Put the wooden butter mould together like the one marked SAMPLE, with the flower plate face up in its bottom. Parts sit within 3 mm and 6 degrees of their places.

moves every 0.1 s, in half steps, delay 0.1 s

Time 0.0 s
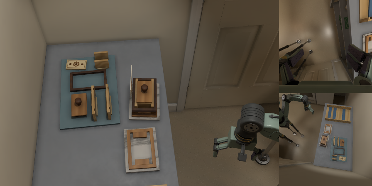C556 R580788378498600495402499518120e665755365

hold
R500494500
R500480500e500482500
R500464500e500464500
R500452500e500454500
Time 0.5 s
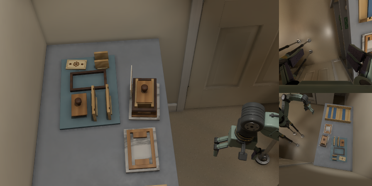C556 R580782378498600495402499518120e665751366

R500452500e500454500
R500456500e500456500
R500470500e502464498
hold
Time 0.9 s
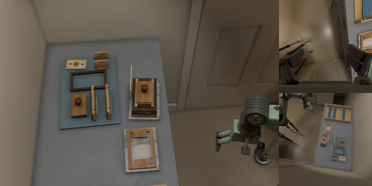C556 R580774378498600495402499518120e665743365

hold
hold
hold
hold
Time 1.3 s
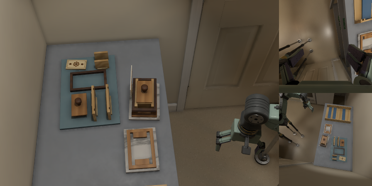C556 R580774378498600495402499518120e665742365

hold
Re492520492
Re487528489
hold
hold
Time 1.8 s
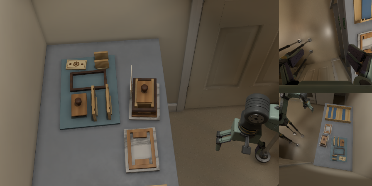C556 R580774378498600495402499518120e664746364

hold
B502499501
B508496504
B519490509
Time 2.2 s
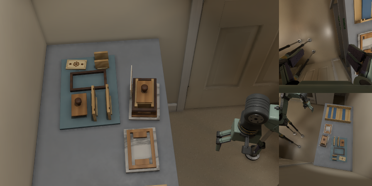C556 R579774378498600495402499518120e663746365

B530485514
B540480518
B547476522
B554473525
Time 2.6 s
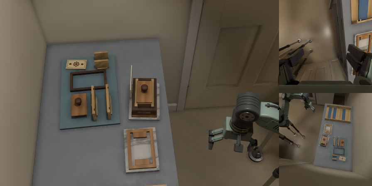C556 R568774381498600495401499513120e653746372

B558472527
B559471528
B561470529
B559471528
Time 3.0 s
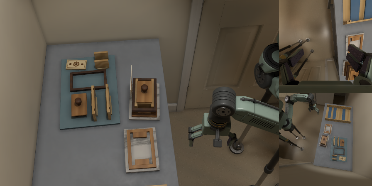C556 R553774385498600495400499506120e635746383

B555473525
B550476523
B541480519
B532484515
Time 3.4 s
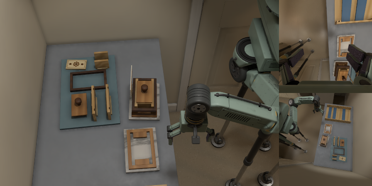C556 R534774387499600495400499498120e620746391

B522488511
B512494506
hold
hold
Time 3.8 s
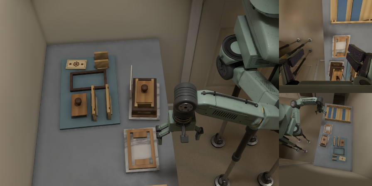C556 R530774388499600495400499496120e615746393

hold
hold
hold
hold
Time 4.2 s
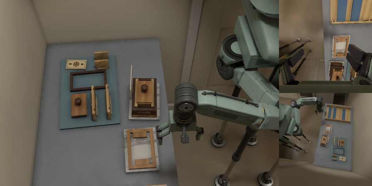C556 R530774388499600495400499496120e615746393

hold
R487498517500496508460
R471498535497494516460
R455496554497490524460e500502500
R441496568499484531460e498500499
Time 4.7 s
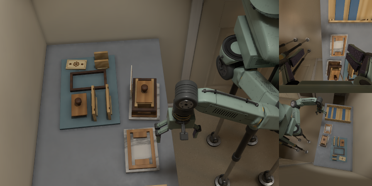C556 R525774394489599493401488492108e615746393

R433496579500482535460e494500498
R429496586502480538463e490502497
R430496584503480538500e488500497
R430496584505480539500e484496497
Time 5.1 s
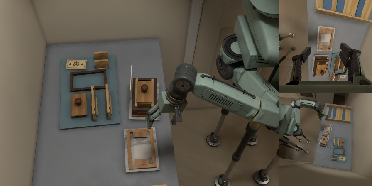C556 R510773411465593490410464478072e613746392

R430496584507480540500e478494498
R429496586510480538500e470490497
R429498588512480537500e449500489
R429500586515480534500e429508486
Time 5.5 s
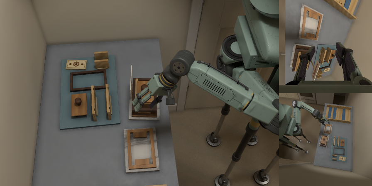C556 R497772427446583488424445464063e606744391

R427502587518480532500e417504491
R427502587516480530500e398508493
R428504590518480524500e384508500
R428506591521480521500e369516508
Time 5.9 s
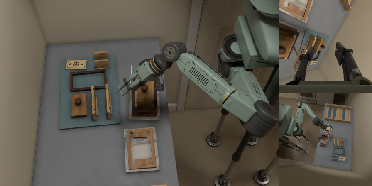C556 R480773448430570488446436445063e584745390

R426508591523480515500e369508522
R425510593524480509500e371498535
R426514591524480503500e364516546
R428516591525480499500e367520555
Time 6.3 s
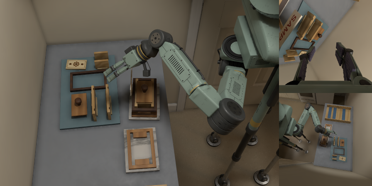C556 R466775464426567488459442430063e556746397

R428522590525480493500
R431522586524480488500
R433526589524480482500
R434532583523480478500e411510585
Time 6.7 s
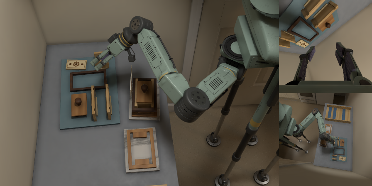C556 R450780486435575491468461414063e532749413

R435536581522478475500e417512591
R435540581520478473500e422520596
R439548580519478470500e427528602
R443556573517478470500e438532601
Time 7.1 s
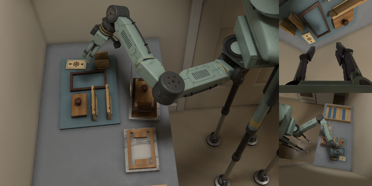C556 R436789503453588494477481405063e515753433

R445564569516478467500e444536607
R451572563514480467500e452542609
R457584554512480466500e463550606
R467592541509482469500e472550598
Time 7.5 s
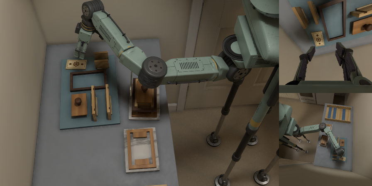C556 R427801515474596497487494401063e505761457

R478590527507486475500e482546576
R487580515506490481500
R492562506
R495544503
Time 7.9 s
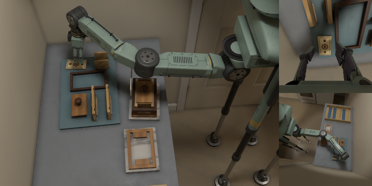C556 R423820520492600500496500400063e502770470

R498522499
R498508499500500500500
hold
R500500500
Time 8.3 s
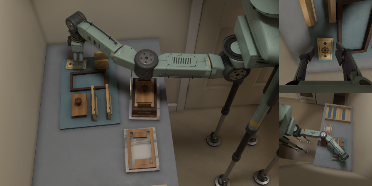C556 R422823521492600500496500400063e502772470

hold
hold
hold
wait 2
Re503488497
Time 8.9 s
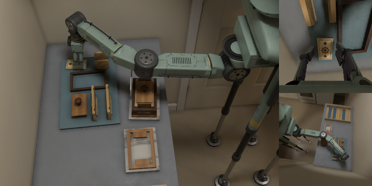C556 R422823520491600500496500400063e502772470

Re502476499
Re504466501
R500498500e506464502
Re505464504
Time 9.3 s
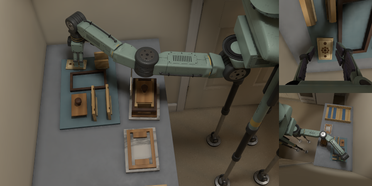C556 R422823520491600500496500400063e503765470

Re507464506
Re508464509
hold
hold
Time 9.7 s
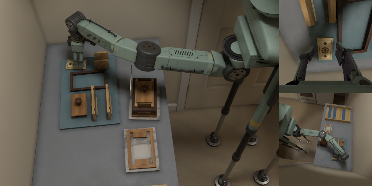C556 R422823520491600500496500400063e504759471

R501500498
hold
hold
R499518502
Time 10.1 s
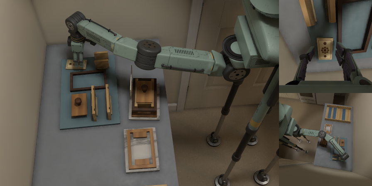C556 R422823520491600500496500400063e504759471

R499534502500498500500
R499538502
R498528501
R498522499
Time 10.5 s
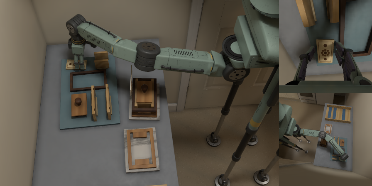C556 R422829521492600500497500400063e503763471

R498518499e499504502
R500512500e499498504
hold
hold
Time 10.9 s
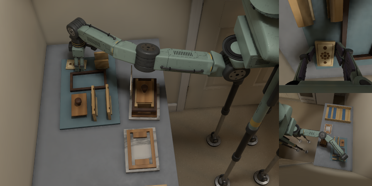C556 R422832521491600500497500400063e503763472

R500500500500500500486
hold
hold
hold
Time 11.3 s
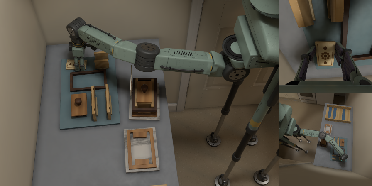C556 R422832521491600500497500400058e503763472

hold
hold
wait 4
R499500502
hold
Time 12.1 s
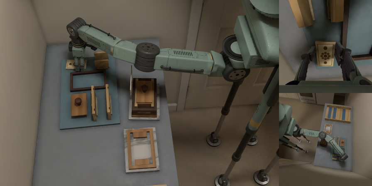C556 R422832521492600500497500400057e503763472

hold
hold
R500480500
R501456496500498500500
R506430485500494500500
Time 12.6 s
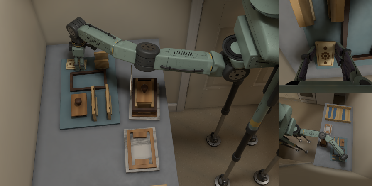C556 R422828521491600500498500400057e503761472

R513420470500486500500
R520420445499476502500e521440443
R531434422500470500500e529436423
R538456405500466500500e532456405
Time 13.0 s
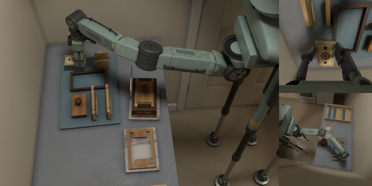C556 R426813510490599498513500401057e507750460

R540472397501464498500e530486396
R540486397501462498500e532504397
R541494393500460500500e536512398
R545500396500458500500e541506408
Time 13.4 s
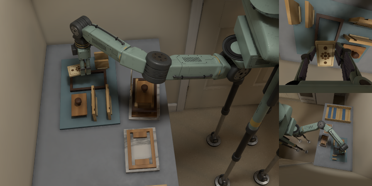C556 R434808491490599496536500407057e515748438

R548502399498458499500e545506415
R551500402498456499500e549508418
R553502403500456500500e553502424
R556502406500456500500e560494430
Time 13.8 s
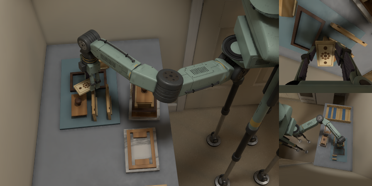C556 R444808470491599493563500422057e525749420

R562500408498456499500e560510430
R565500413498458499500
R569502414499456498500
R573500415499456498500
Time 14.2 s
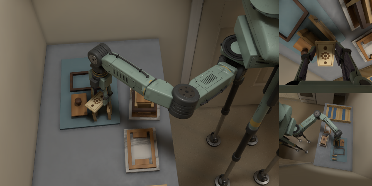C556 R459808449493599489586500450057e539749406

R575500420498458499500e578488452
R579502423500460500500e586484456
R581504423500460500500e584504456
R582510424499462498500e582524455
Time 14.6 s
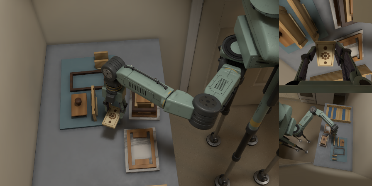C556 R474808434496599487597501474057e557748396

R582520426499464498500
R577534429499466498500
R571550433498470499500
R548560456500480500500
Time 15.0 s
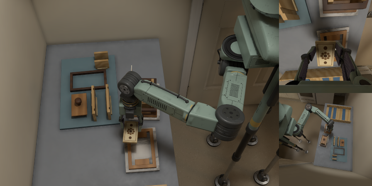C556 R492815417500599486600500502057e575753389

R529564473501488498500
R514554489501494498500e508520494
R505540497
R500522500
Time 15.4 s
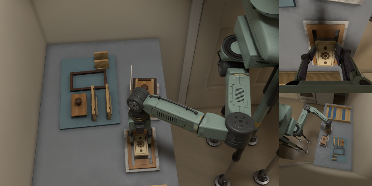C556 R496827413501599486600500508057e578758387

hold
R500500500
hold
hold
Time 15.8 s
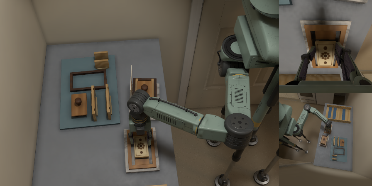C556 R496828413501599486600500508057e578758387

R500502500
R501506498500502500500
R501510498
R500512500
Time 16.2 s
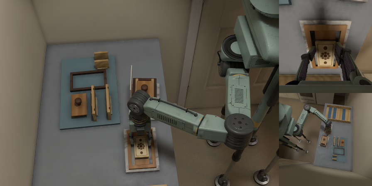C556 R496829413501599486600500507057e578759387

R499508502
R499504504
R501504502504500501500
R500506500506500500500
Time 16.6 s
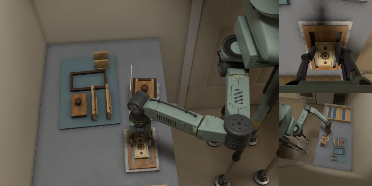C556 R496830414501599487600500507057e578760386

R501508498508500500500
R501510498506500502500
hold
hold
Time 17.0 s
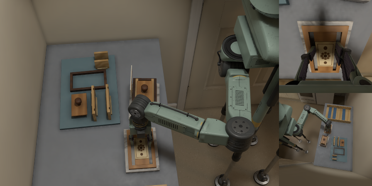C556 R496832413500600491600500507057e580763386

hold
R500502500500500500515
R500502500500500500504
hold
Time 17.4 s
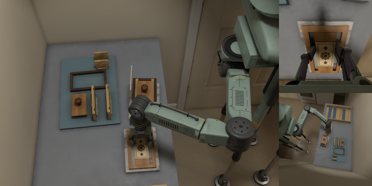C556 R496832413500600491600500507061e580763386

hold
hold
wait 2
R500478500
R497456503502500501500
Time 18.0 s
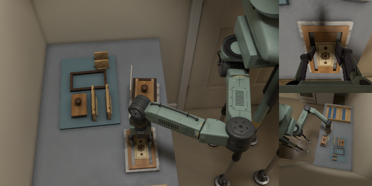C556 R496831413500600491600500507061e580762386

R485436516510500501500e494478505
R471428529522500502475e484484506
R454432545535498502500
R442438556547498503500
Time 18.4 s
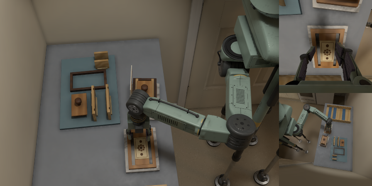C556 R492818418499600502600501507057e577760387

R436450563553498505500
R436458563553498505500
R435462565555498505500
R435466566555498505500e454554509
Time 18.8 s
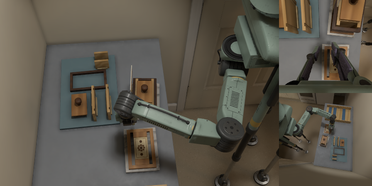C556 R479807431496592538600500509036e566770388

R431474572555496505500e448554514
R435484573549496504500
R444502571539498503500
R456520564526500503500
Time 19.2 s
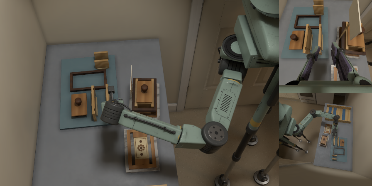C556 R465802445493572569599499511036e555781391

R474530547514500502500
R488532526506498502500
R497520512
hold
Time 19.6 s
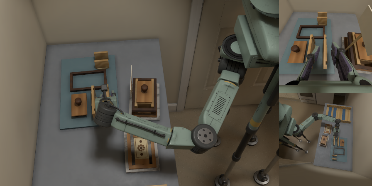C556 R460809454492565575599499511036e552787393

hold
hold
R500520508
R501538519e502514501
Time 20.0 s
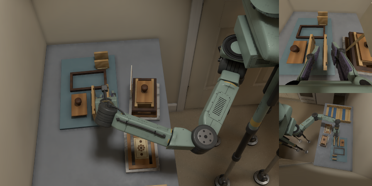C556 R460810455491565575599500511036e553788393

R500542521
R499534518
R498528514
R499522512
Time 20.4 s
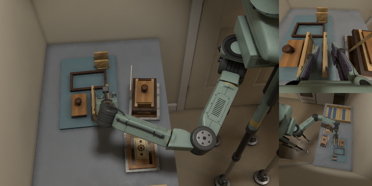C556 R460818459492565575599500511036e553792394

R498512506
hold
hold
R500500500499500502470
hold
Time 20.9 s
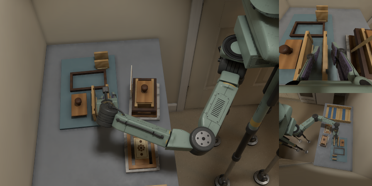C556 R460819460491566575599500511035e552793394

hold
hold
hold
hold
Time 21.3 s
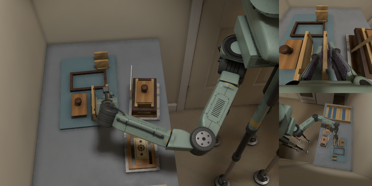C556 R460819460491566575599501511012e553793394

hold
hold
hold
hold
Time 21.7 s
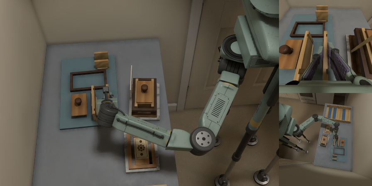C556 R460819460491566575599501511011e553793394

R500480500
R502458499
R508440488e504466493
R515432471e512460489
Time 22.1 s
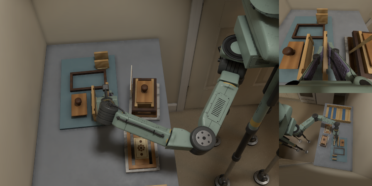C556 R461810458491566575599501511011e553789393

R530438440501502498500
R545448411499502498500
R554464393499502498500
R557480390498504499500e554488480
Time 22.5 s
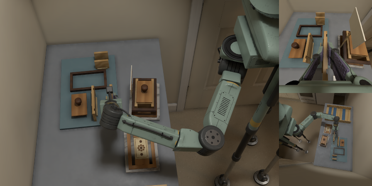C556 R469801442492566574599500511011e561784389

R558494386497504497500e549486483
R559502384e550490485
R558514388497502497500e541500489
R553526395496504499500e538506492
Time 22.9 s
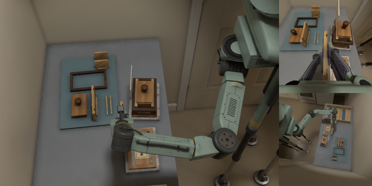C556 R481801418494568573600499509011e571782386

R540544420e526514495
R526556447
R514556473
R505544489498500499500
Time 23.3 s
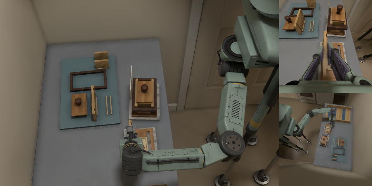C556 R488812406495568573600499507011e576787386

R501524498
R500508500
hold
hold
R500504500
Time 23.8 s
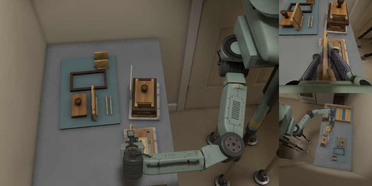C556 R488814406495569572600499508011e576788386

R502508501
R502512501
R500510500
R499508502
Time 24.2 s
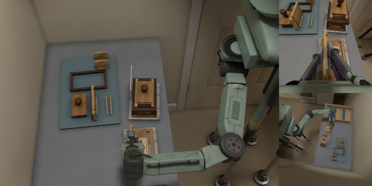C556 R488816406495569572600499508011e576789386

R499506502
R500506500502500501500
R499508498506500500500
R499510496506500500500
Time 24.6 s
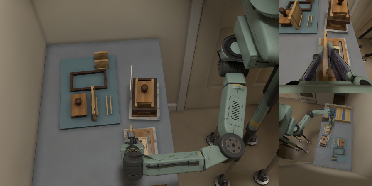C556 R488817406495568573600499508011e576791386

R499510496506500500500
R501506498
hold
hold
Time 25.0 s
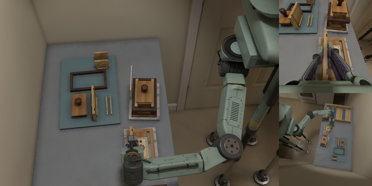C556 R488819405495565575600498508011e576792386

R500502500500500500514
R500502500500500500513
hold
hold
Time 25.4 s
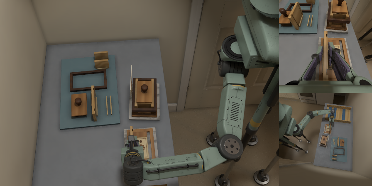C556 R488819405495565576600499508023e576792386

hold
hold
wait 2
R500482492
R501464484e490474497
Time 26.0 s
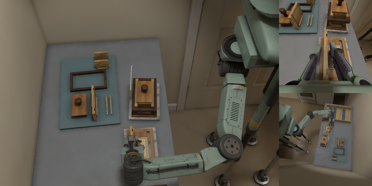C556 R488818405495565576600498508025e575792386

R500450479e490464497
R494444486e482464499
R472438509498500499500e470464504
R448434535496500499511e454458509
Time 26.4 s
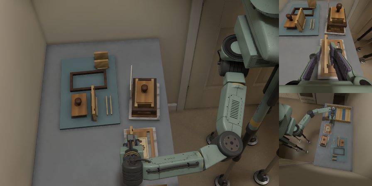C556 R486806402495566575600498508025e572784386

R430450563494500500500e446460514
R423466580492498500500
R419480591492498500500
R419488593491496502500
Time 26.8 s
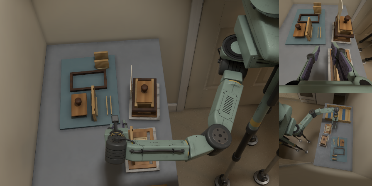C556 R470798418495570571600498508036e559777390

R420496596493496502500
R423500594493496502500e441484531
R425510593493498502500e440482535
R432522593493498502500
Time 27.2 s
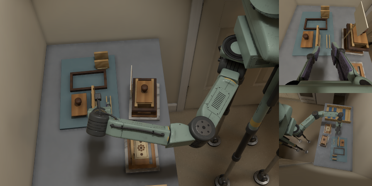C556 R452798440494574567600499510036e545774397

R446536580496498501500
R460548566496498501500
R478546541
R491534524
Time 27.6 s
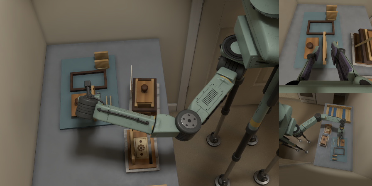C556 R445806452493576565599500511036e537777402

R499520510
R499508502
R501502498
hold
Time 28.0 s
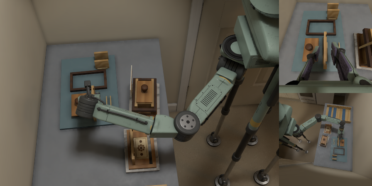C556 R444809453493576565599500511036e537778402

R500504500
R500518508
R499534516
R499540518e498516501
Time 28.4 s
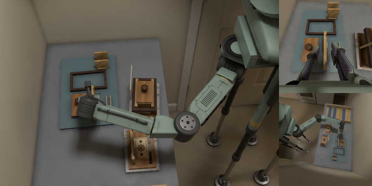C556 R444814456493576565599500511036e537781402

R497536516e498510501
R499528512
R499522510
R500512506
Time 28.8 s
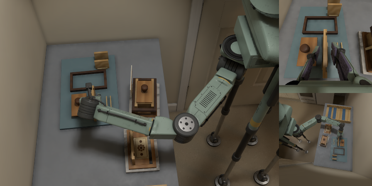C556 R444819458493576565599500511036e537783403

hold
hold
R500500500500500500471
hold
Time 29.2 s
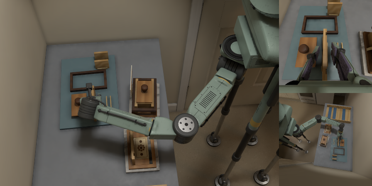C556 R444819458493576565599500511032e537783403

hold
hold
hold
hold
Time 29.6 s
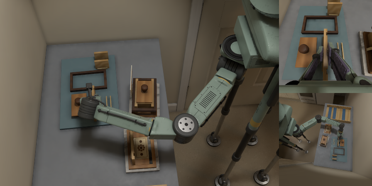C556 R444819458493576565599500511012e537783403

hold
hold
hold
hold
R501480498
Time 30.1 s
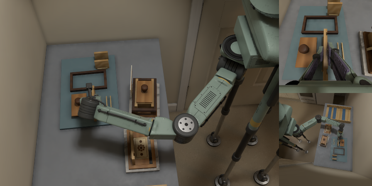C556 R444819458493576565599500511011e537783403

R501458498
R501438498498504499500
R503430497494512498500
R507426492485528500500e464440531
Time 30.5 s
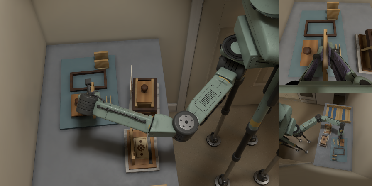C556 R444806457497578563600500505011e535777404

R511426484479544500500e455426547
R517434476477552502500e453428553
R522440467476558505500
R527452458475558507500
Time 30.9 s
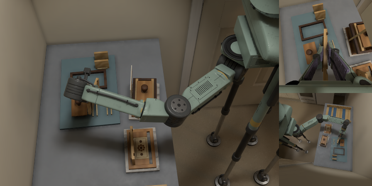C556 R448793451516587547594501467011e526763414

R528462452477560508500e494440529
R532476447481560509500e507448512
R533484443482562511500e519454499
R535494444484560512500e527462487
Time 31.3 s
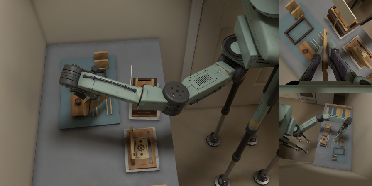C556 R454788442524593528575500434011e527753417

R535498444486562511500e533472480
R538500447491564510500e535484473
R539500451495562509500e536492469
R542500454496564507500e539494467
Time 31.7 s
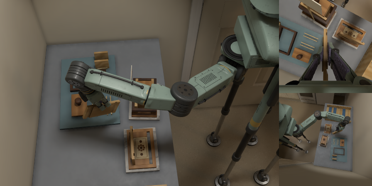C556 R463788430524597508533499406011e534749411

R544498456499564504500e542492469
R547498460500562500500e545476475
R548498462499562498500e546474478
R551500467498562493500e542484479
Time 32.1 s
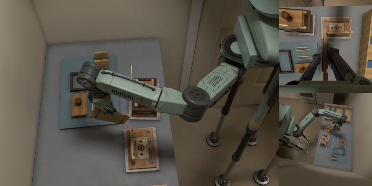C556 R473788421524597495487498401011e544745405

R553498469498562491500e538494478
R556500472497562489500e540494478
R559500476495562488500e543492479
R561500478492562485500e544486484
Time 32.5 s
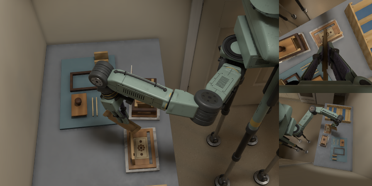C556 R486788415526594480444498417011e553743400

R560502480488560484500e546484486
R557510481485558485500e548488485
R557518481485558487500e553494482
R553530482482556489500e551500482
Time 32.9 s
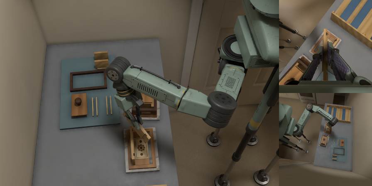C556 R496790412523589462417497444011e563741397

R549544483481558488500e551504482
R539558486480556490500e545510482
R528566489481552494500e538516484
R516566494486536498500e523518486
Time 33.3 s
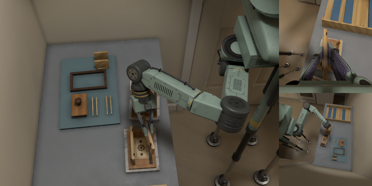C556 R505804409507580440401498486011e573743393

R509566498492524498500
R504552499496512499500
R502540501
R500522500
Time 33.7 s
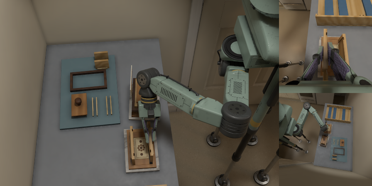C556 R506814408503578438400498493011e573747391

hold
hold
hold
R500504500
R498508499
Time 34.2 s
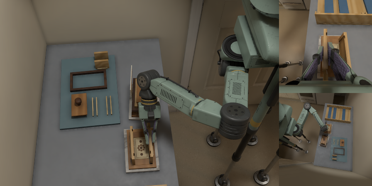C556 R506815408503578438400498493011e573748391

R498510499
R500510500
R501508498
R501506498498500499500
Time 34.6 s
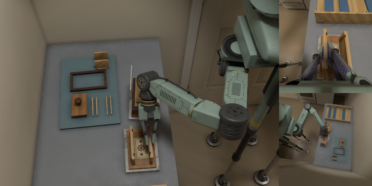C556 R506817408503578438400498493011e573749390

R500506500496500499500
R501508502494500498500
R501510502494500500500
R503510503496500501500
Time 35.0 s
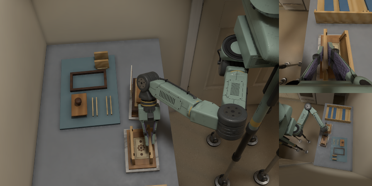C556 R506818408503576436400498493011e570749391

R501506502
hold
hold
R502502501501500498514
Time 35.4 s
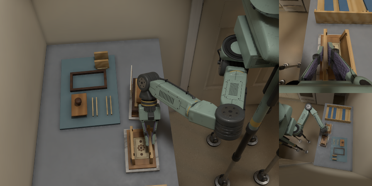C556 R506819409502575434400497493011e570750391

R502502501501500498513
hold
hold
hold
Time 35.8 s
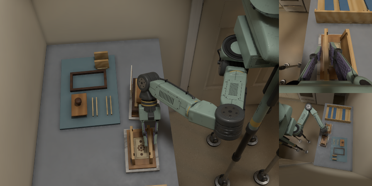C556 R506819409503576435400498493025e570750391

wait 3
R498482506
R498462514
R498446520e499468512
R495440524500502500500e496464515
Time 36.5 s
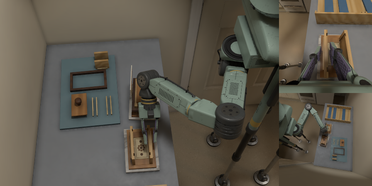C556 R506812411503576435400498493025e570746392

R477430535500510500500e486464519
R456426550500520500507e472468523
R434436562501528498500e452474528
R417452570502534499500e439482532
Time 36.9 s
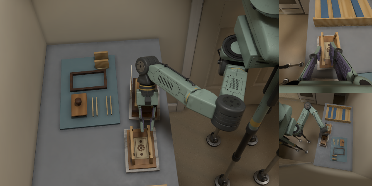C556 R500799419496576435400498504026e564740397

R407472569502538499500e437492532
R403486570502542501500e437500532
R405494570502542501500
R410500574502544501500
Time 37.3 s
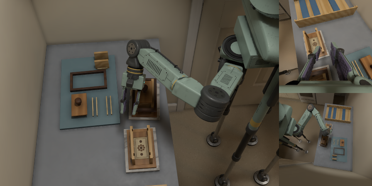C556 R480794434479577440405499531032e550739404

R416502582502546499500
R425502587502546499500e452508530
R437500596502546501500e455506533
R448502606502548501500e458508531
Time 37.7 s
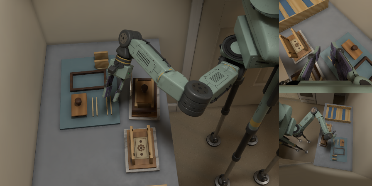C556 R463793452463578450420500560032e539741411

R464502610502546499500e453528526
R475502614502546499500e449544525
R489502616502546499500e457532527
R500502616502544499500e465512534
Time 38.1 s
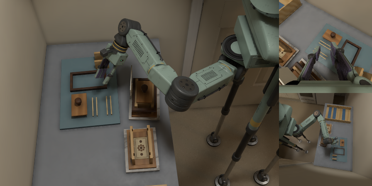C556 R456794475450579466444500583032e529747418

R505504618502542499500e466506540
R507512621501542498500e462510543
R503526618501540498500e459518548
R498542608501536498500e459524548
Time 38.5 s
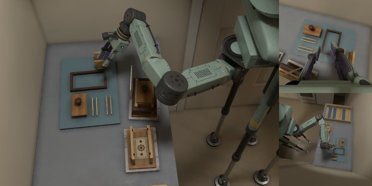C556 R457796504443580485475500597032e520749427

R489558582501526498500
R482566553502518499500
R482562526502510501500
R486546506
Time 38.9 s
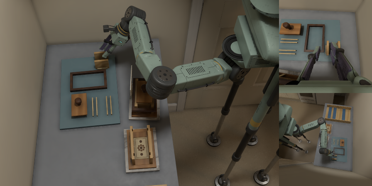C556 R454807517442581493489500599032e514756434

R492524500
R496508499
hold
hold
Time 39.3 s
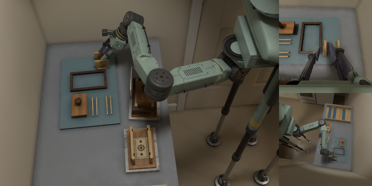C556 R453812517441581494489500599032e513758434

hold
hold
R492518500
R485538500
R484544499
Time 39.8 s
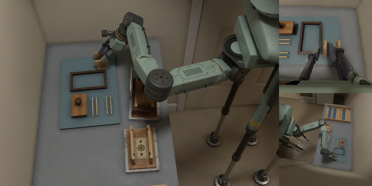C556 R451817517442581494489500599032e513760434

R486536498
R490526499e498508501
R492522500
R496510501
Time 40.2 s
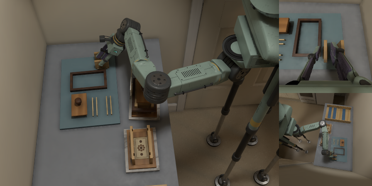C556 R449822517441581494489500599032e512763435

R498504499
hold
R500500500500500500468
hold
hold
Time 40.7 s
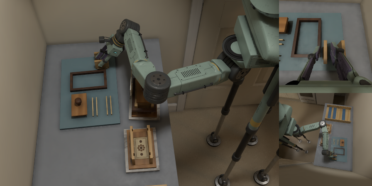C556 R449823517441581494489500599028e512763435

hold
hold
hold
hold
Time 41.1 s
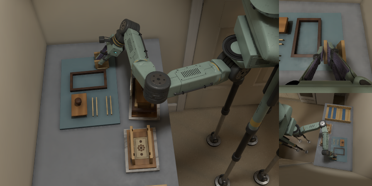C556 R449822517441581494489500599010e512763435

hold
hold
hold
R500480500
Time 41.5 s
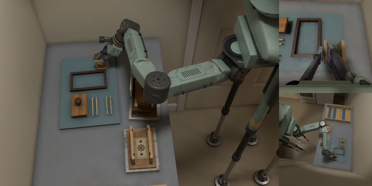C556 R449822517441581494489500599009e512763435

R501458498
R503436490
R504428478
R509424448501500498500e536460456
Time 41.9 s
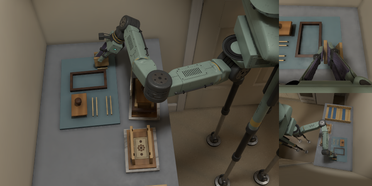C556 R449811514441581494489500599009e514758433

R513426418e553464432
R518442395501502498500e567478413
R521460383e576490410
R524472376499500496500e583500409
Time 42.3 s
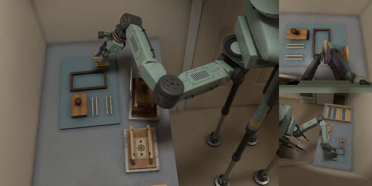C556 R453798494442581495490499600009e528753416

R527478377499500496500e587508417
R534480377501502496500e596510420
R541482381501502496500e600514427
R551480382e604518434
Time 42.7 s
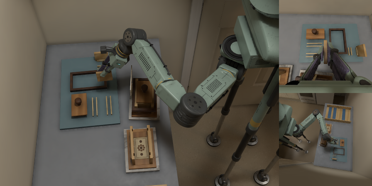C556 R459794472444583496492499600009e547755399

R560480386499500496500e608518442
R566482394499502496500e610520453
R572482396499502496500e616522459
R577486399e620526468
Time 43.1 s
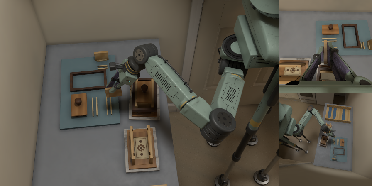C556 R474789446446584497493499600009e571759388

R583490401501500496500
R581506407501500496500
R575524415499502496500
R554548436e582550499
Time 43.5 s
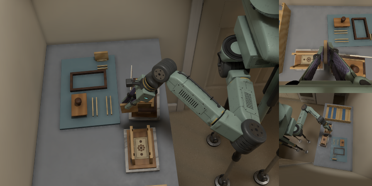C556 R490790426447585497494499600009e596769384

R534562462e558542502
R516558482
R506544495
R502524501
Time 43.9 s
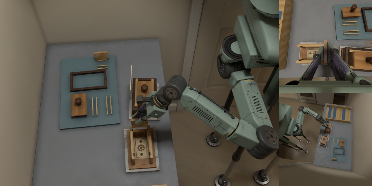C556 R495800421447585497494499600009e604777384

R500508500
hold
R500500500
hold
R500504500
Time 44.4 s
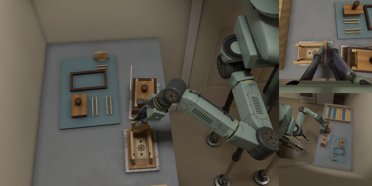C556 R495802421448585497494499600009e604778384

R501508498
R501512498
R498510499
R496506501
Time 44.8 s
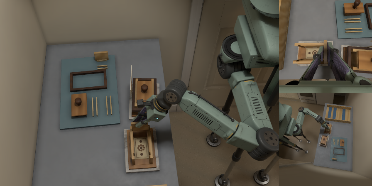C556 R495805421448585497494499600009e605779385

R496504499
R502508499500500506500
R506510500501500511500
R506508502500500508500
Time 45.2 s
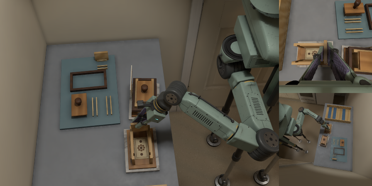C556 R495806421444583497494499600009e607782385

R502502501
hold
hold
R502508501499500502500
R502516501499500504500
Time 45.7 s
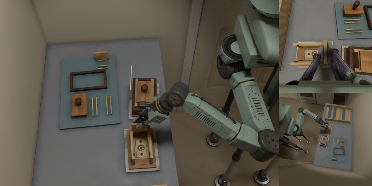C556 R495806421443582497494499600009e608783385

R502524501
R502530499
R501532498
R500532500
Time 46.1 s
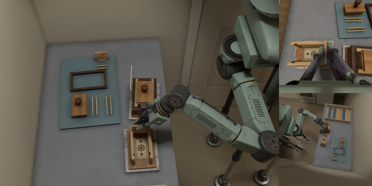C556 R496812421442581497494500600009e610788386

R500532500e508512502
R500532500
R500524500
R500514500
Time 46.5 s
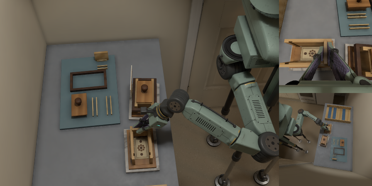C556 R496819421442581497494500600009e611791387

hold
hold
R500502500501500498514
R500502500501500498513
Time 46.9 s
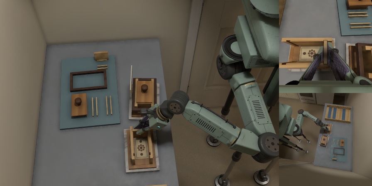C556 R496819421442581497494500600009e611791387

hold
hold
hold
hold
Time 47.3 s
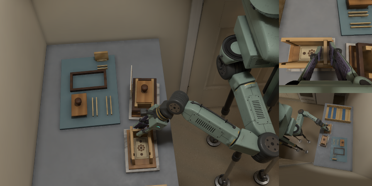C556 R496820421442582497494499600022e611791387

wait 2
R500482500
R500462500
R499446502
R497436503
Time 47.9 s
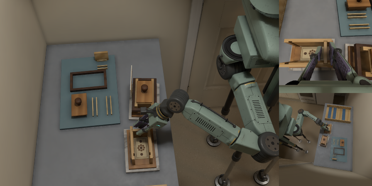C556 R496813421442582497494499600022e610787386

R487422509
R475408520500500500510
R455412539e428422491
R436424554499498502500
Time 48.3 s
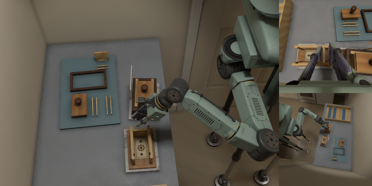C556 R492797424442582497494499600024e600775384

R420444568
R413464577
R410482582e376452525
R414494581e387460532
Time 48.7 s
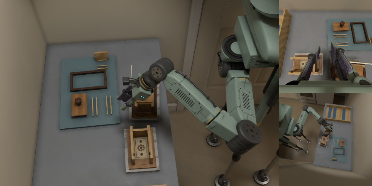C556 R475787439442582496493500600032e574762387

R418500589499498502500e388462540
R425502595
R438502601
R450502608
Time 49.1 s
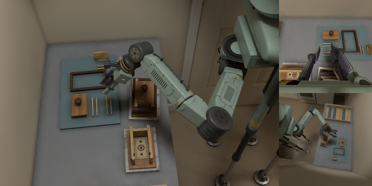C556 R457786461442582495492500600032e551755397

R463502614499498502500e412470566
R476500618e419470570
R493500619e427476573
R503502618e435480573
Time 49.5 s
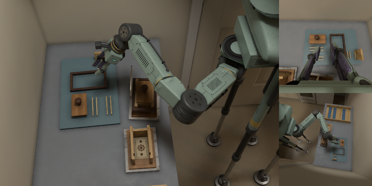C556 R452786485442581494491500600032e533749412

R511504622e438482578
R515508621502498501500e430510582
R515518619e432522584
R511534614
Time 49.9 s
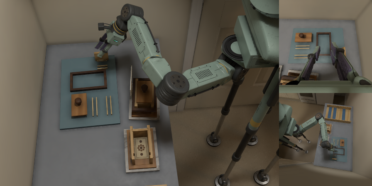C556 R454787508442581494490500599032e519749429

R504556601
R499574583
R490582555500500500500
R487578530
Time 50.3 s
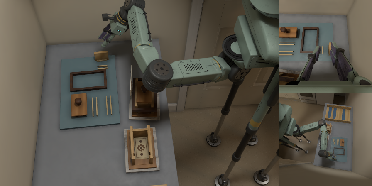C556 R454802528442581494489500599032e510755444

R486564511e489530509
R487544500e496516501
R492522500
hold
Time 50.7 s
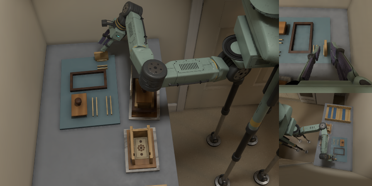C556 R452812530442581494489500599032e508759446

hold
hold
R494518500
R485536500
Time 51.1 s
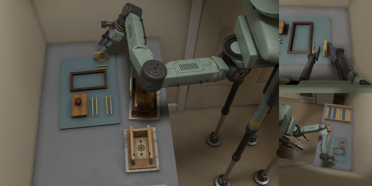C556 R451814530442581494489500599032e508760446

R484542499499500502500
R486536498
R488528499
R492522498
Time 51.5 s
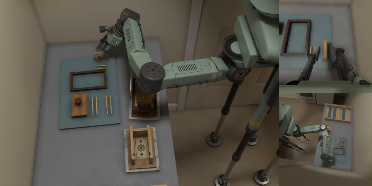C556 R448821530441581494489500599032e507765446

R496512499
R498502499
hold
R500500500500500500468
hold
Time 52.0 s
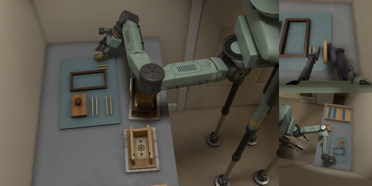C556 R447822529441581494489500599032e507766446

hold
hold
hold
hold
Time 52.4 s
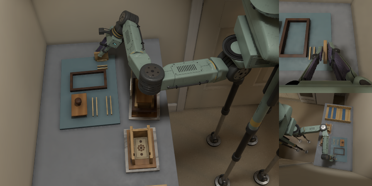C556 R447822529441581494489500599010e507766446

hold
hold
hold
hold
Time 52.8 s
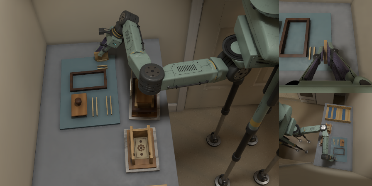C556 R447822529441581494489500599009e507766446

R500480500
R501458498
R501440490
R503432476e515464477
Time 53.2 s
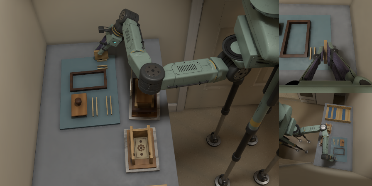C556 R447817529441581494490500599009e508762445

R507430448501500498500e527462451
R512434416e540466426
R516448394501500498500e551478409
R516462386e562484401
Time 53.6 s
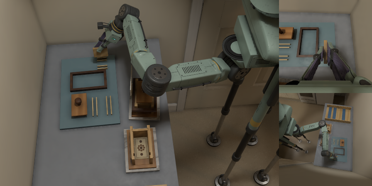C556 R449802516442581495490499599009e516755431

R516472380499500498500
R519480378
R521486377501502496500
R523486378e585512416
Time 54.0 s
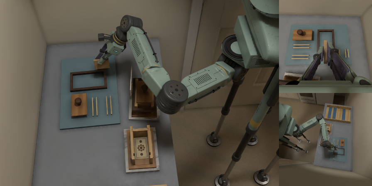C556 R454796488443582495491499600009e531756411

R525486378e591508424
R531486378499500498500
R537486380499500496500
R539486380
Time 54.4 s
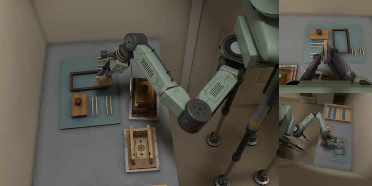C556 R459794465444582496491499600009e551759396

R544486386499502498500e599520454
R548486385499502498500e606520458
R553486388e603520467
R557486390501500496500e601522475
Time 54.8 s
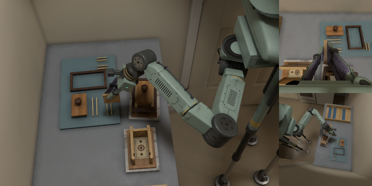C556 R470790438445583496492500600009e573764387

R560488393e599524483
R563488391499500496500e595526488
R565492392e589530495
R564500396e590532499
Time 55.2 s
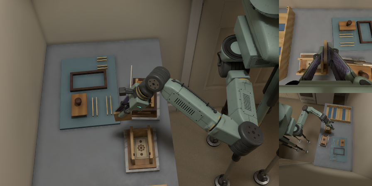C556 R484788415447584497493500600009e593770384

R561516397501500498500e584538504
R557530404e575542507
R543548429
R527558456499500498500
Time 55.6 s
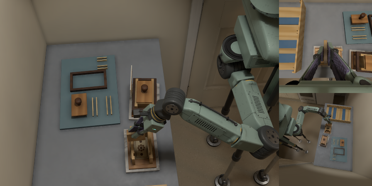C556 R495792397447585497493499600009e609779385

R512552481
R504540493
R500522500
hold
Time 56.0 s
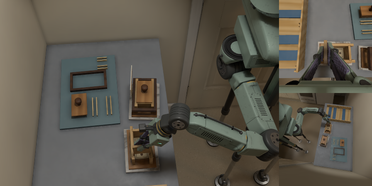C556 R497802393448585497493500600009e612785386

hold
hold
R500504500
R500508500500502500500
R500510500
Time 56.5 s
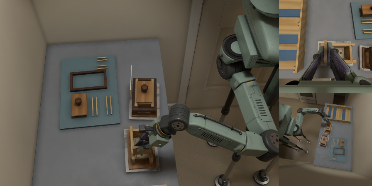C556 R497803393448585497493500600009e612786386

R500510500
R498508499
R498506499501500502500
R502508501500500508500e519514506
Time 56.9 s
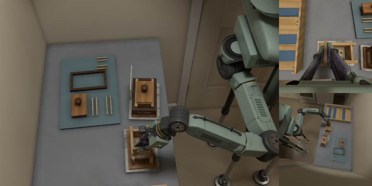C556 R497805393448585497494500600009e612787386

R506510500499500512500
hold
R502502501499500504500
hold
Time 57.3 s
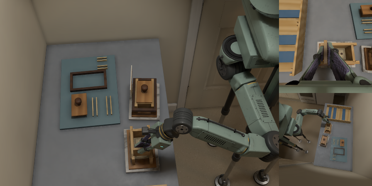C556 R498806393443582497494500600009e616791388

R500500500
R500500500
R500506500501500502500
R502516501
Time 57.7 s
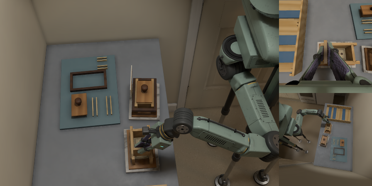C556 R498806393442582497494500600009e616791388

R502524501
R502530501499500502500
R502534501
R502534501
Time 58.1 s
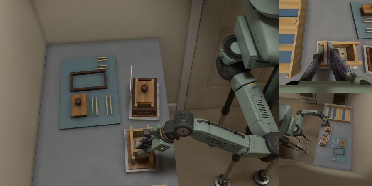C556 R498812393441581497494500600009e618796389

R500532500
R500532500
R500524500
R500514500
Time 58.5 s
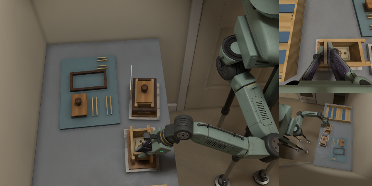C556 R498819393441580497494500600009e619801391

hold
hold
R500502500500500500514
R500502500500500500513
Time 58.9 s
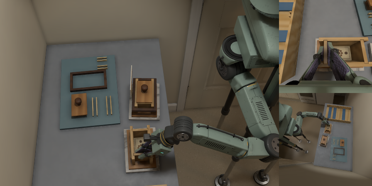C556 R498819393441580497494500600009e619801391

hold
hold
hold
hold
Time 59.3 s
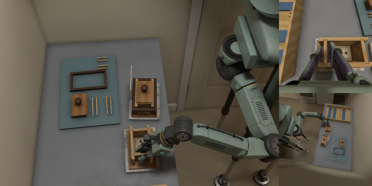C556 R498820393441580497494500600022e619801391

R500480500e499480496
R500458500
R498440501
R489436509501500498500
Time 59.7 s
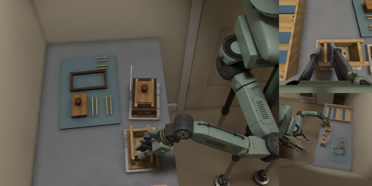C556 R498811394441580497494500600022e618796389

R466434532501500496500
R444440557500500494540
R425460578500500492540e397430476
R414480588501498490540e384436483
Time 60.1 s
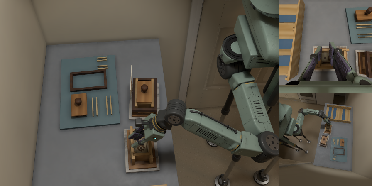C556 R485800407445584497494499600031e602783384

R414498590501498490540e376450495
R415506592501498490540e376458506
R415510598501498488540
R422512596501498488540
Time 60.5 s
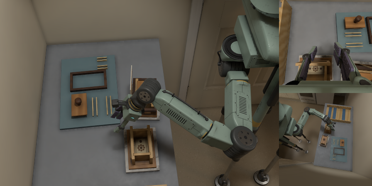C556 R469801424452588497492499600061e575773385

R427512602501500490540
R434514604501500490540e385472546
R441512610501498488540
R446512614501498488532
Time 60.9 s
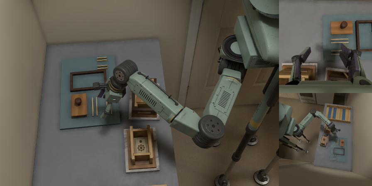C556 R453804449462592497491499600101e549767395

R451512617501498488500e396484570
R457514621501498490500e402482578
R462514616501498490500e415492577
R464520619501500490500e417498586
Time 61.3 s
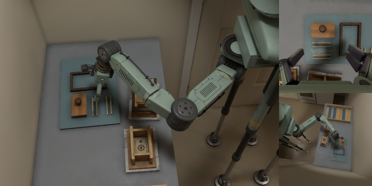C556 R444807474470595497489499599120e528765411

R463532614501500490500e424508588
R462546608500500492500e433516589
R466560582500500494500e450526571
R474568555e467532549
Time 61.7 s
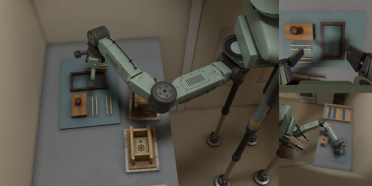C556 R437817494476597497489501599120e514767430

R483560524e483530524
R489546509502500501500e493522508
R496524499
hold
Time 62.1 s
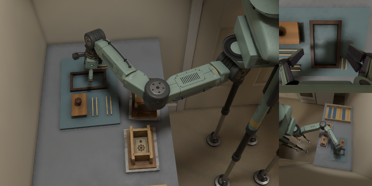C556 R435825496477597497489500599120e512772433

hold
hold
hold
Re502474501
Re503450503
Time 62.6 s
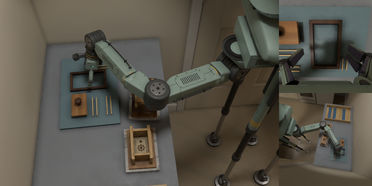C556 R435825496476597498489500599120e512770433

R498498499e507434506
Re507436510
Re508434515
Re508442515
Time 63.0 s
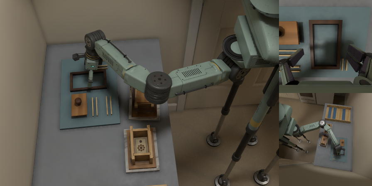C556 R435826496476597497489500599120e513756435

hold
hold
hold
hold
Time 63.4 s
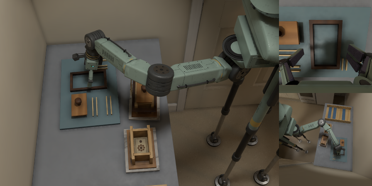C556 R435825496476597497489500599120e514753436

hold
R496516501
R494532500e494512505
R494536500
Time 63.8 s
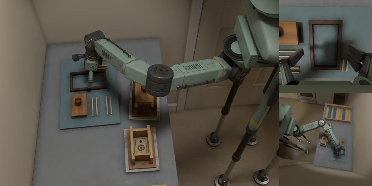C556 R434830496476597497489500599120e513754436

R494528498
R496522499
R496520499
R498512499
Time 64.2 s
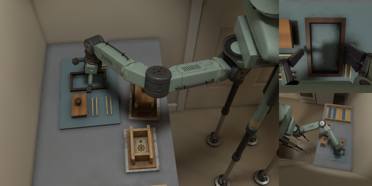C556 R433834496476597498489500599120e512757437

R500504500
hold
R500500500500500500480
R500500500
hold
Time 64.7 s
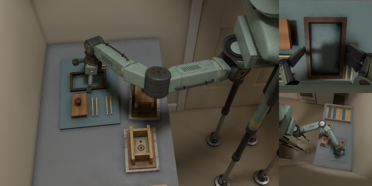C556 R433834496476597497489500599116e512757437

hold
hold
hold
hold
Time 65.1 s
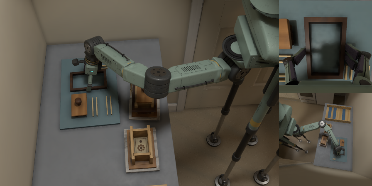C556 R433834496476597498489500599108e512757437

hold
hold
hold
R500478500
R501454498500498500500
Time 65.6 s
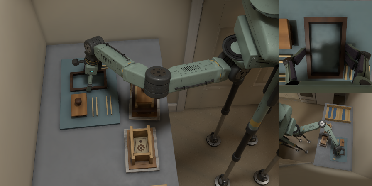C556 R433832496476597497489500599108e512757437

R500424492500492500500e512458501
R501408484498486499500e514454502
R502398463498478499500e516470488
R506402443501470498500e518486474
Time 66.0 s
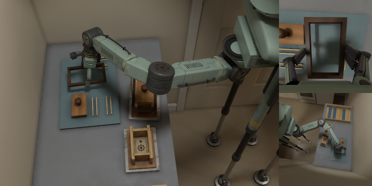C556 R434812491477597494477500597108e515749436

R507420419501464498500e523492463
R508438402501462498500e525500457
R508462392501460498500e526510453
R511478384501458498500e530504453
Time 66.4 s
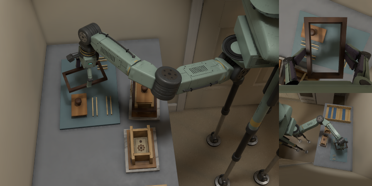C556 R436801470480597489451499587108e521749426

R514488385499458498500e534496456
R521492385498458499500e536494456
R531494392500458500500e542492454
R542496391501456498500e549488454
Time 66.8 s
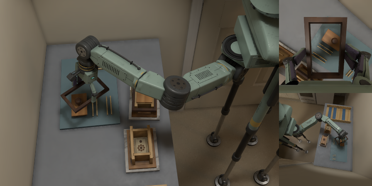C556 R441799446485597484426500567108e529748416

R554494399501458498500e555486454
R566496409501458498500e562488451
R577494420501458498500e568486451
R588494426501458498500e576482453
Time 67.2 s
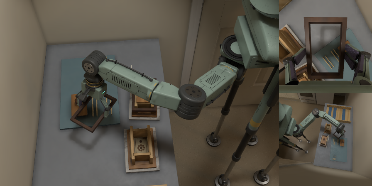C556 R456798428491598481409500541108e542745406

R598496437501460498500e582486455
R604498443501460498500e583510451
R609500448501460498500e584518454
R608508450503462497500e590510462
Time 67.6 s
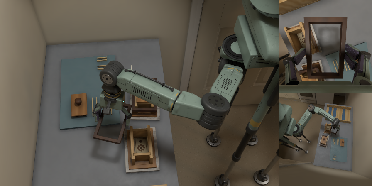C556 R475797417496598479401499517108e561746396

R605522453503466497500e592504468
R598538458501470498500e587512473
R572554469501478498500e564520479
R542564483501486498500e535526485
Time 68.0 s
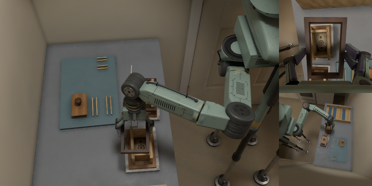C556 R495806408501598480400500494108e579748390

R519558493501494498500e514526489
R507542498e504520493
R502522501e501506498
Re500502500
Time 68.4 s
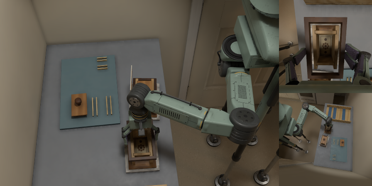C556 R497814407502598480400500492108e580752388

hold
hold
R499504498
R499508498
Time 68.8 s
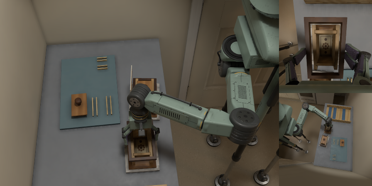C556 R497815407502598480400500492108e580752388

R500512500
R499510502499500502500
R499508502
R499504502
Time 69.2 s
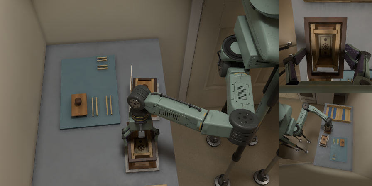C556 R497817407501598480400500493108e581753388

R499506502498500499500
R499508502496500499500
R500510500496500499500
R500512500496500499500
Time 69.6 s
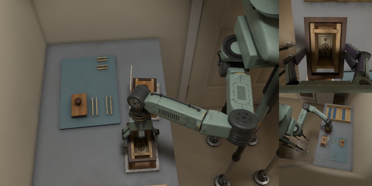C556 R497818407502597478400500492108e580754388

hold
hold
hold
R500512500
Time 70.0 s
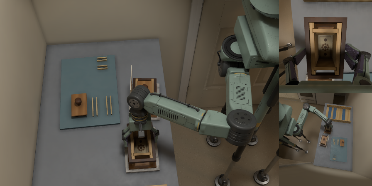C556 R497819407502597477400500492108e579754388

R500524500
R500522500
R500510500
hold
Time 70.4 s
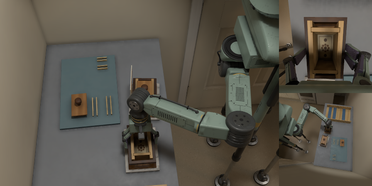C556 R497823407502597476400500492108e579756387

R500502500
hold
hold
R502502501502500501514
hold
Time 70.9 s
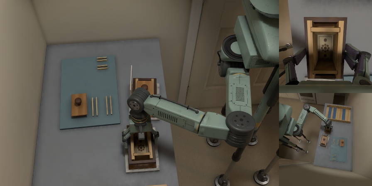C556 R497823407502597476400500492108e579756387

hold
hold
hold
hold
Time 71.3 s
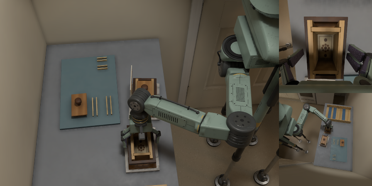C556 R497823407501597477400500492120e579756387

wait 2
R500480500e501482504
R498458499
R498442501
R494436507498500501500
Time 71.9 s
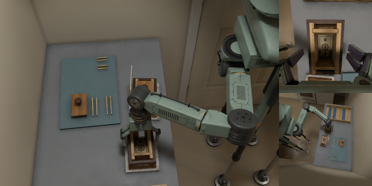C556 R496814408501597477400499492120e580752388

R474422524493506504500e478456519
R454418543488510505460e455448526
R435430565486514506460e432452534
R423448578481516509460e414468538
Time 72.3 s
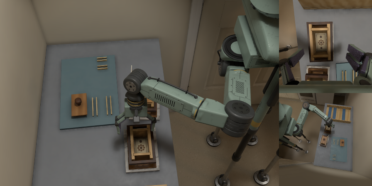C556 R488800416496595470400496499113e571743393

R418468582479518508460e400498536
R415478586477520508460e393500546
R415488586477520508460e395492559
R414492588475520507500e400484571
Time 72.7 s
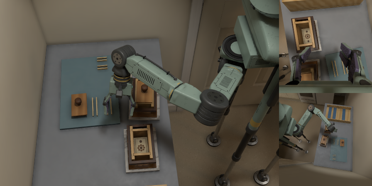C556 R470795434486589456401491514078e549741404

R414498588476520505500e402488580
R410502586474520503500e403494589
R411508585474518503500e408502596
R410516582474516503500e415512600
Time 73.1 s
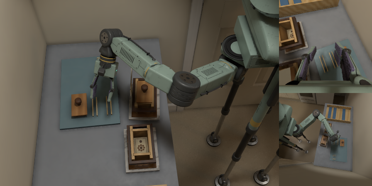C556 R449795454477578442405494530056e528740422

R409526576477516502500
R412538568479514500500
R426554545484510499500
R444566521487508500500
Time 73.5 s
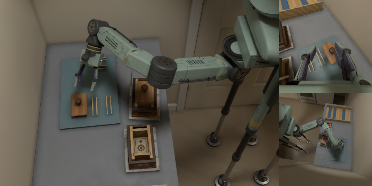C556 R434802466473570434407499537056e513747442

R465560500
R482544489e493518502
R493524488
hold
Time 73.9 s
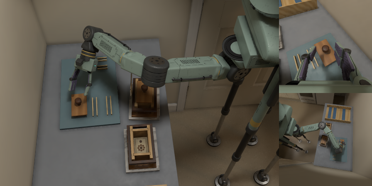C556 R429812465471568432408500539056e510752445

hold
hold
R496518491
R492536483
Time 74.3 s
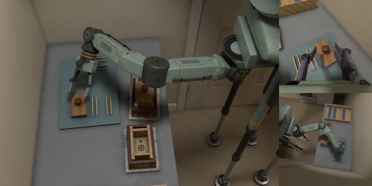C556 R429813465471568433408500539056e510753445

R491544481
R492536483500502500500
R494528486
R496522491
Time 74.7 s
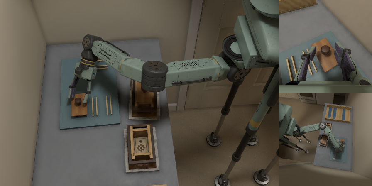C556 R427821461471568433408500540056e510757443

R497512495
hold
hold
R500500500500500500464
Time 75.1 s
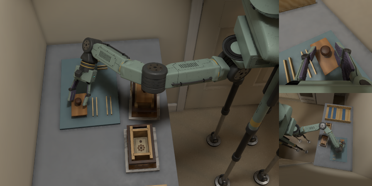C556 R427822460471568433408500540056e509758443

hold
hold
hold
hold
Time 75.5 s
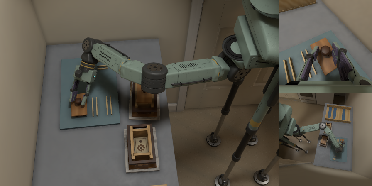C556 R427822460471568433408500540032e509758443

hold
hold
hold
hold
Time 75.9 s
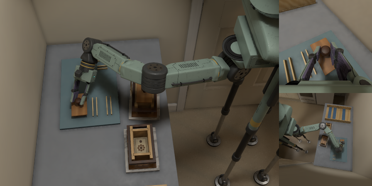C556 R427822460471568433408500540029e509758443

hold
R502478501
R505456497
R521430485e523452478
R541422468e536440461
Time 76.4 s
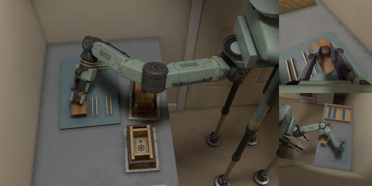C556 R428816460470568433408500540029e512753440

R562426451e553436440
R580436438501500498500
R591446431e574464411
R596454426499500498500e581478407
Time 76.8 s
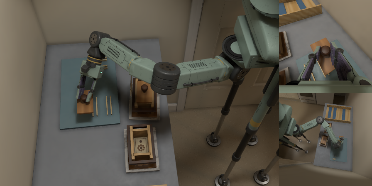C556 R444800448470568434409499541029e525742425

R596464426498500499500
R599468425498500499500e594486419
R599472425e597504418
R599476423501500498500
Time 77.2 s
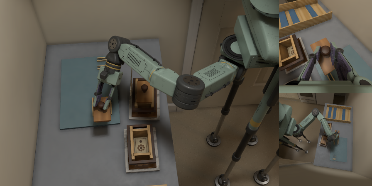C556 R462794434468568434409499542029e545740407

R599480425501500498500
R601486425499500498500
R601500423499500498500
R596516426
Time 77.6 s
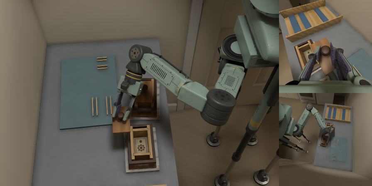C556 R485791417468568434410500543029e570740395

R574536445500500500500e597518474
R547548466
R523550484
R508540494
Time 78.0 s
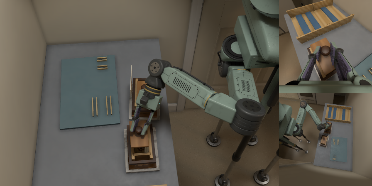C556 R497799408468568434410500544029e584744391

R502522499
R500506500
hold
hold
R500506500
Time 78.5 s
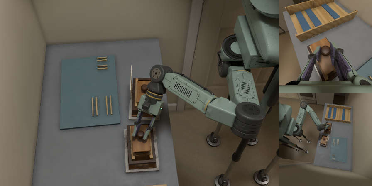C556 R497802408468568434410500543029e584746390

R502512501500502500500
R502516501
R502518501
R500520500
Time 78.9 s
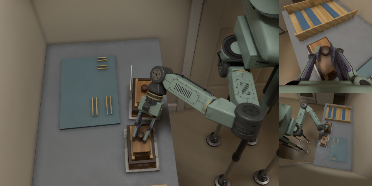C556 R497805408468568434410500544029e584747389

R499522502
R500518500
R500512500
hold
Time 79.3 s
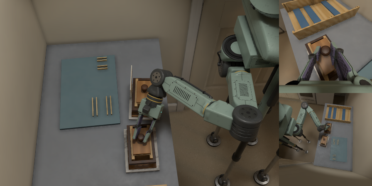C556 R497809408468568434410500544029e583749389

hold
hold
R499504502500500500519
hold
hold
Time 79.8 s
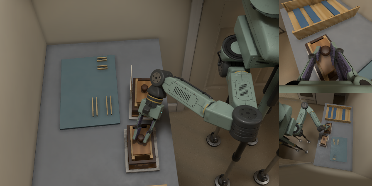C556 R497810408467568434410500544033e582749389

hold
hold
hold
hold
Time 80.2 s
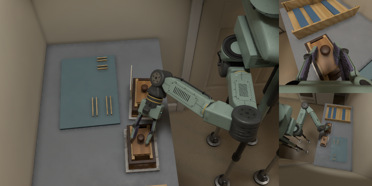C556 R497810408467568434410500544048e582749389

hold
R504484507
R510466517
R515448527
R516436532e504464514
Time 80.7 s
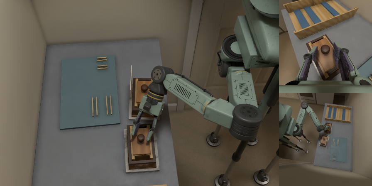C556 R499803412467568434410500544048e583746390

R514430529e506462514
R513426527e502480509
R512430522e499490504
R510438517e493500502
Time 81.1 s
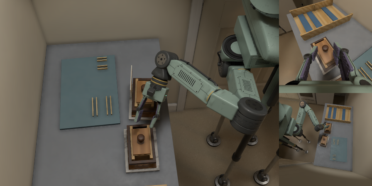C556 R502788418467568434410499545048e584741392

R505452512e491500502
R504466509
R501482504
hold
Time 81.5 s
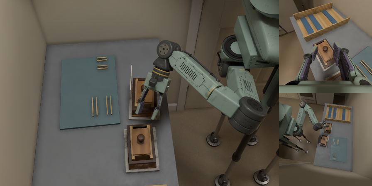C556 R503780420467568434410500544048e583741392

hold
R500500500
hold
hold
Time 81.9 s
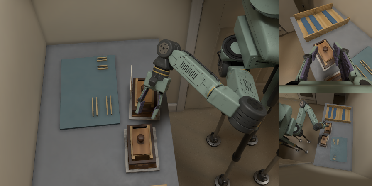C556 R503780420467568434410500544048e583740392

hold
hold
hold
hold
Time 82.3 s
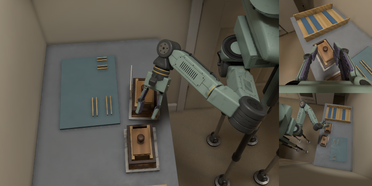C556 R503780420467568434410500544048e583740392

done
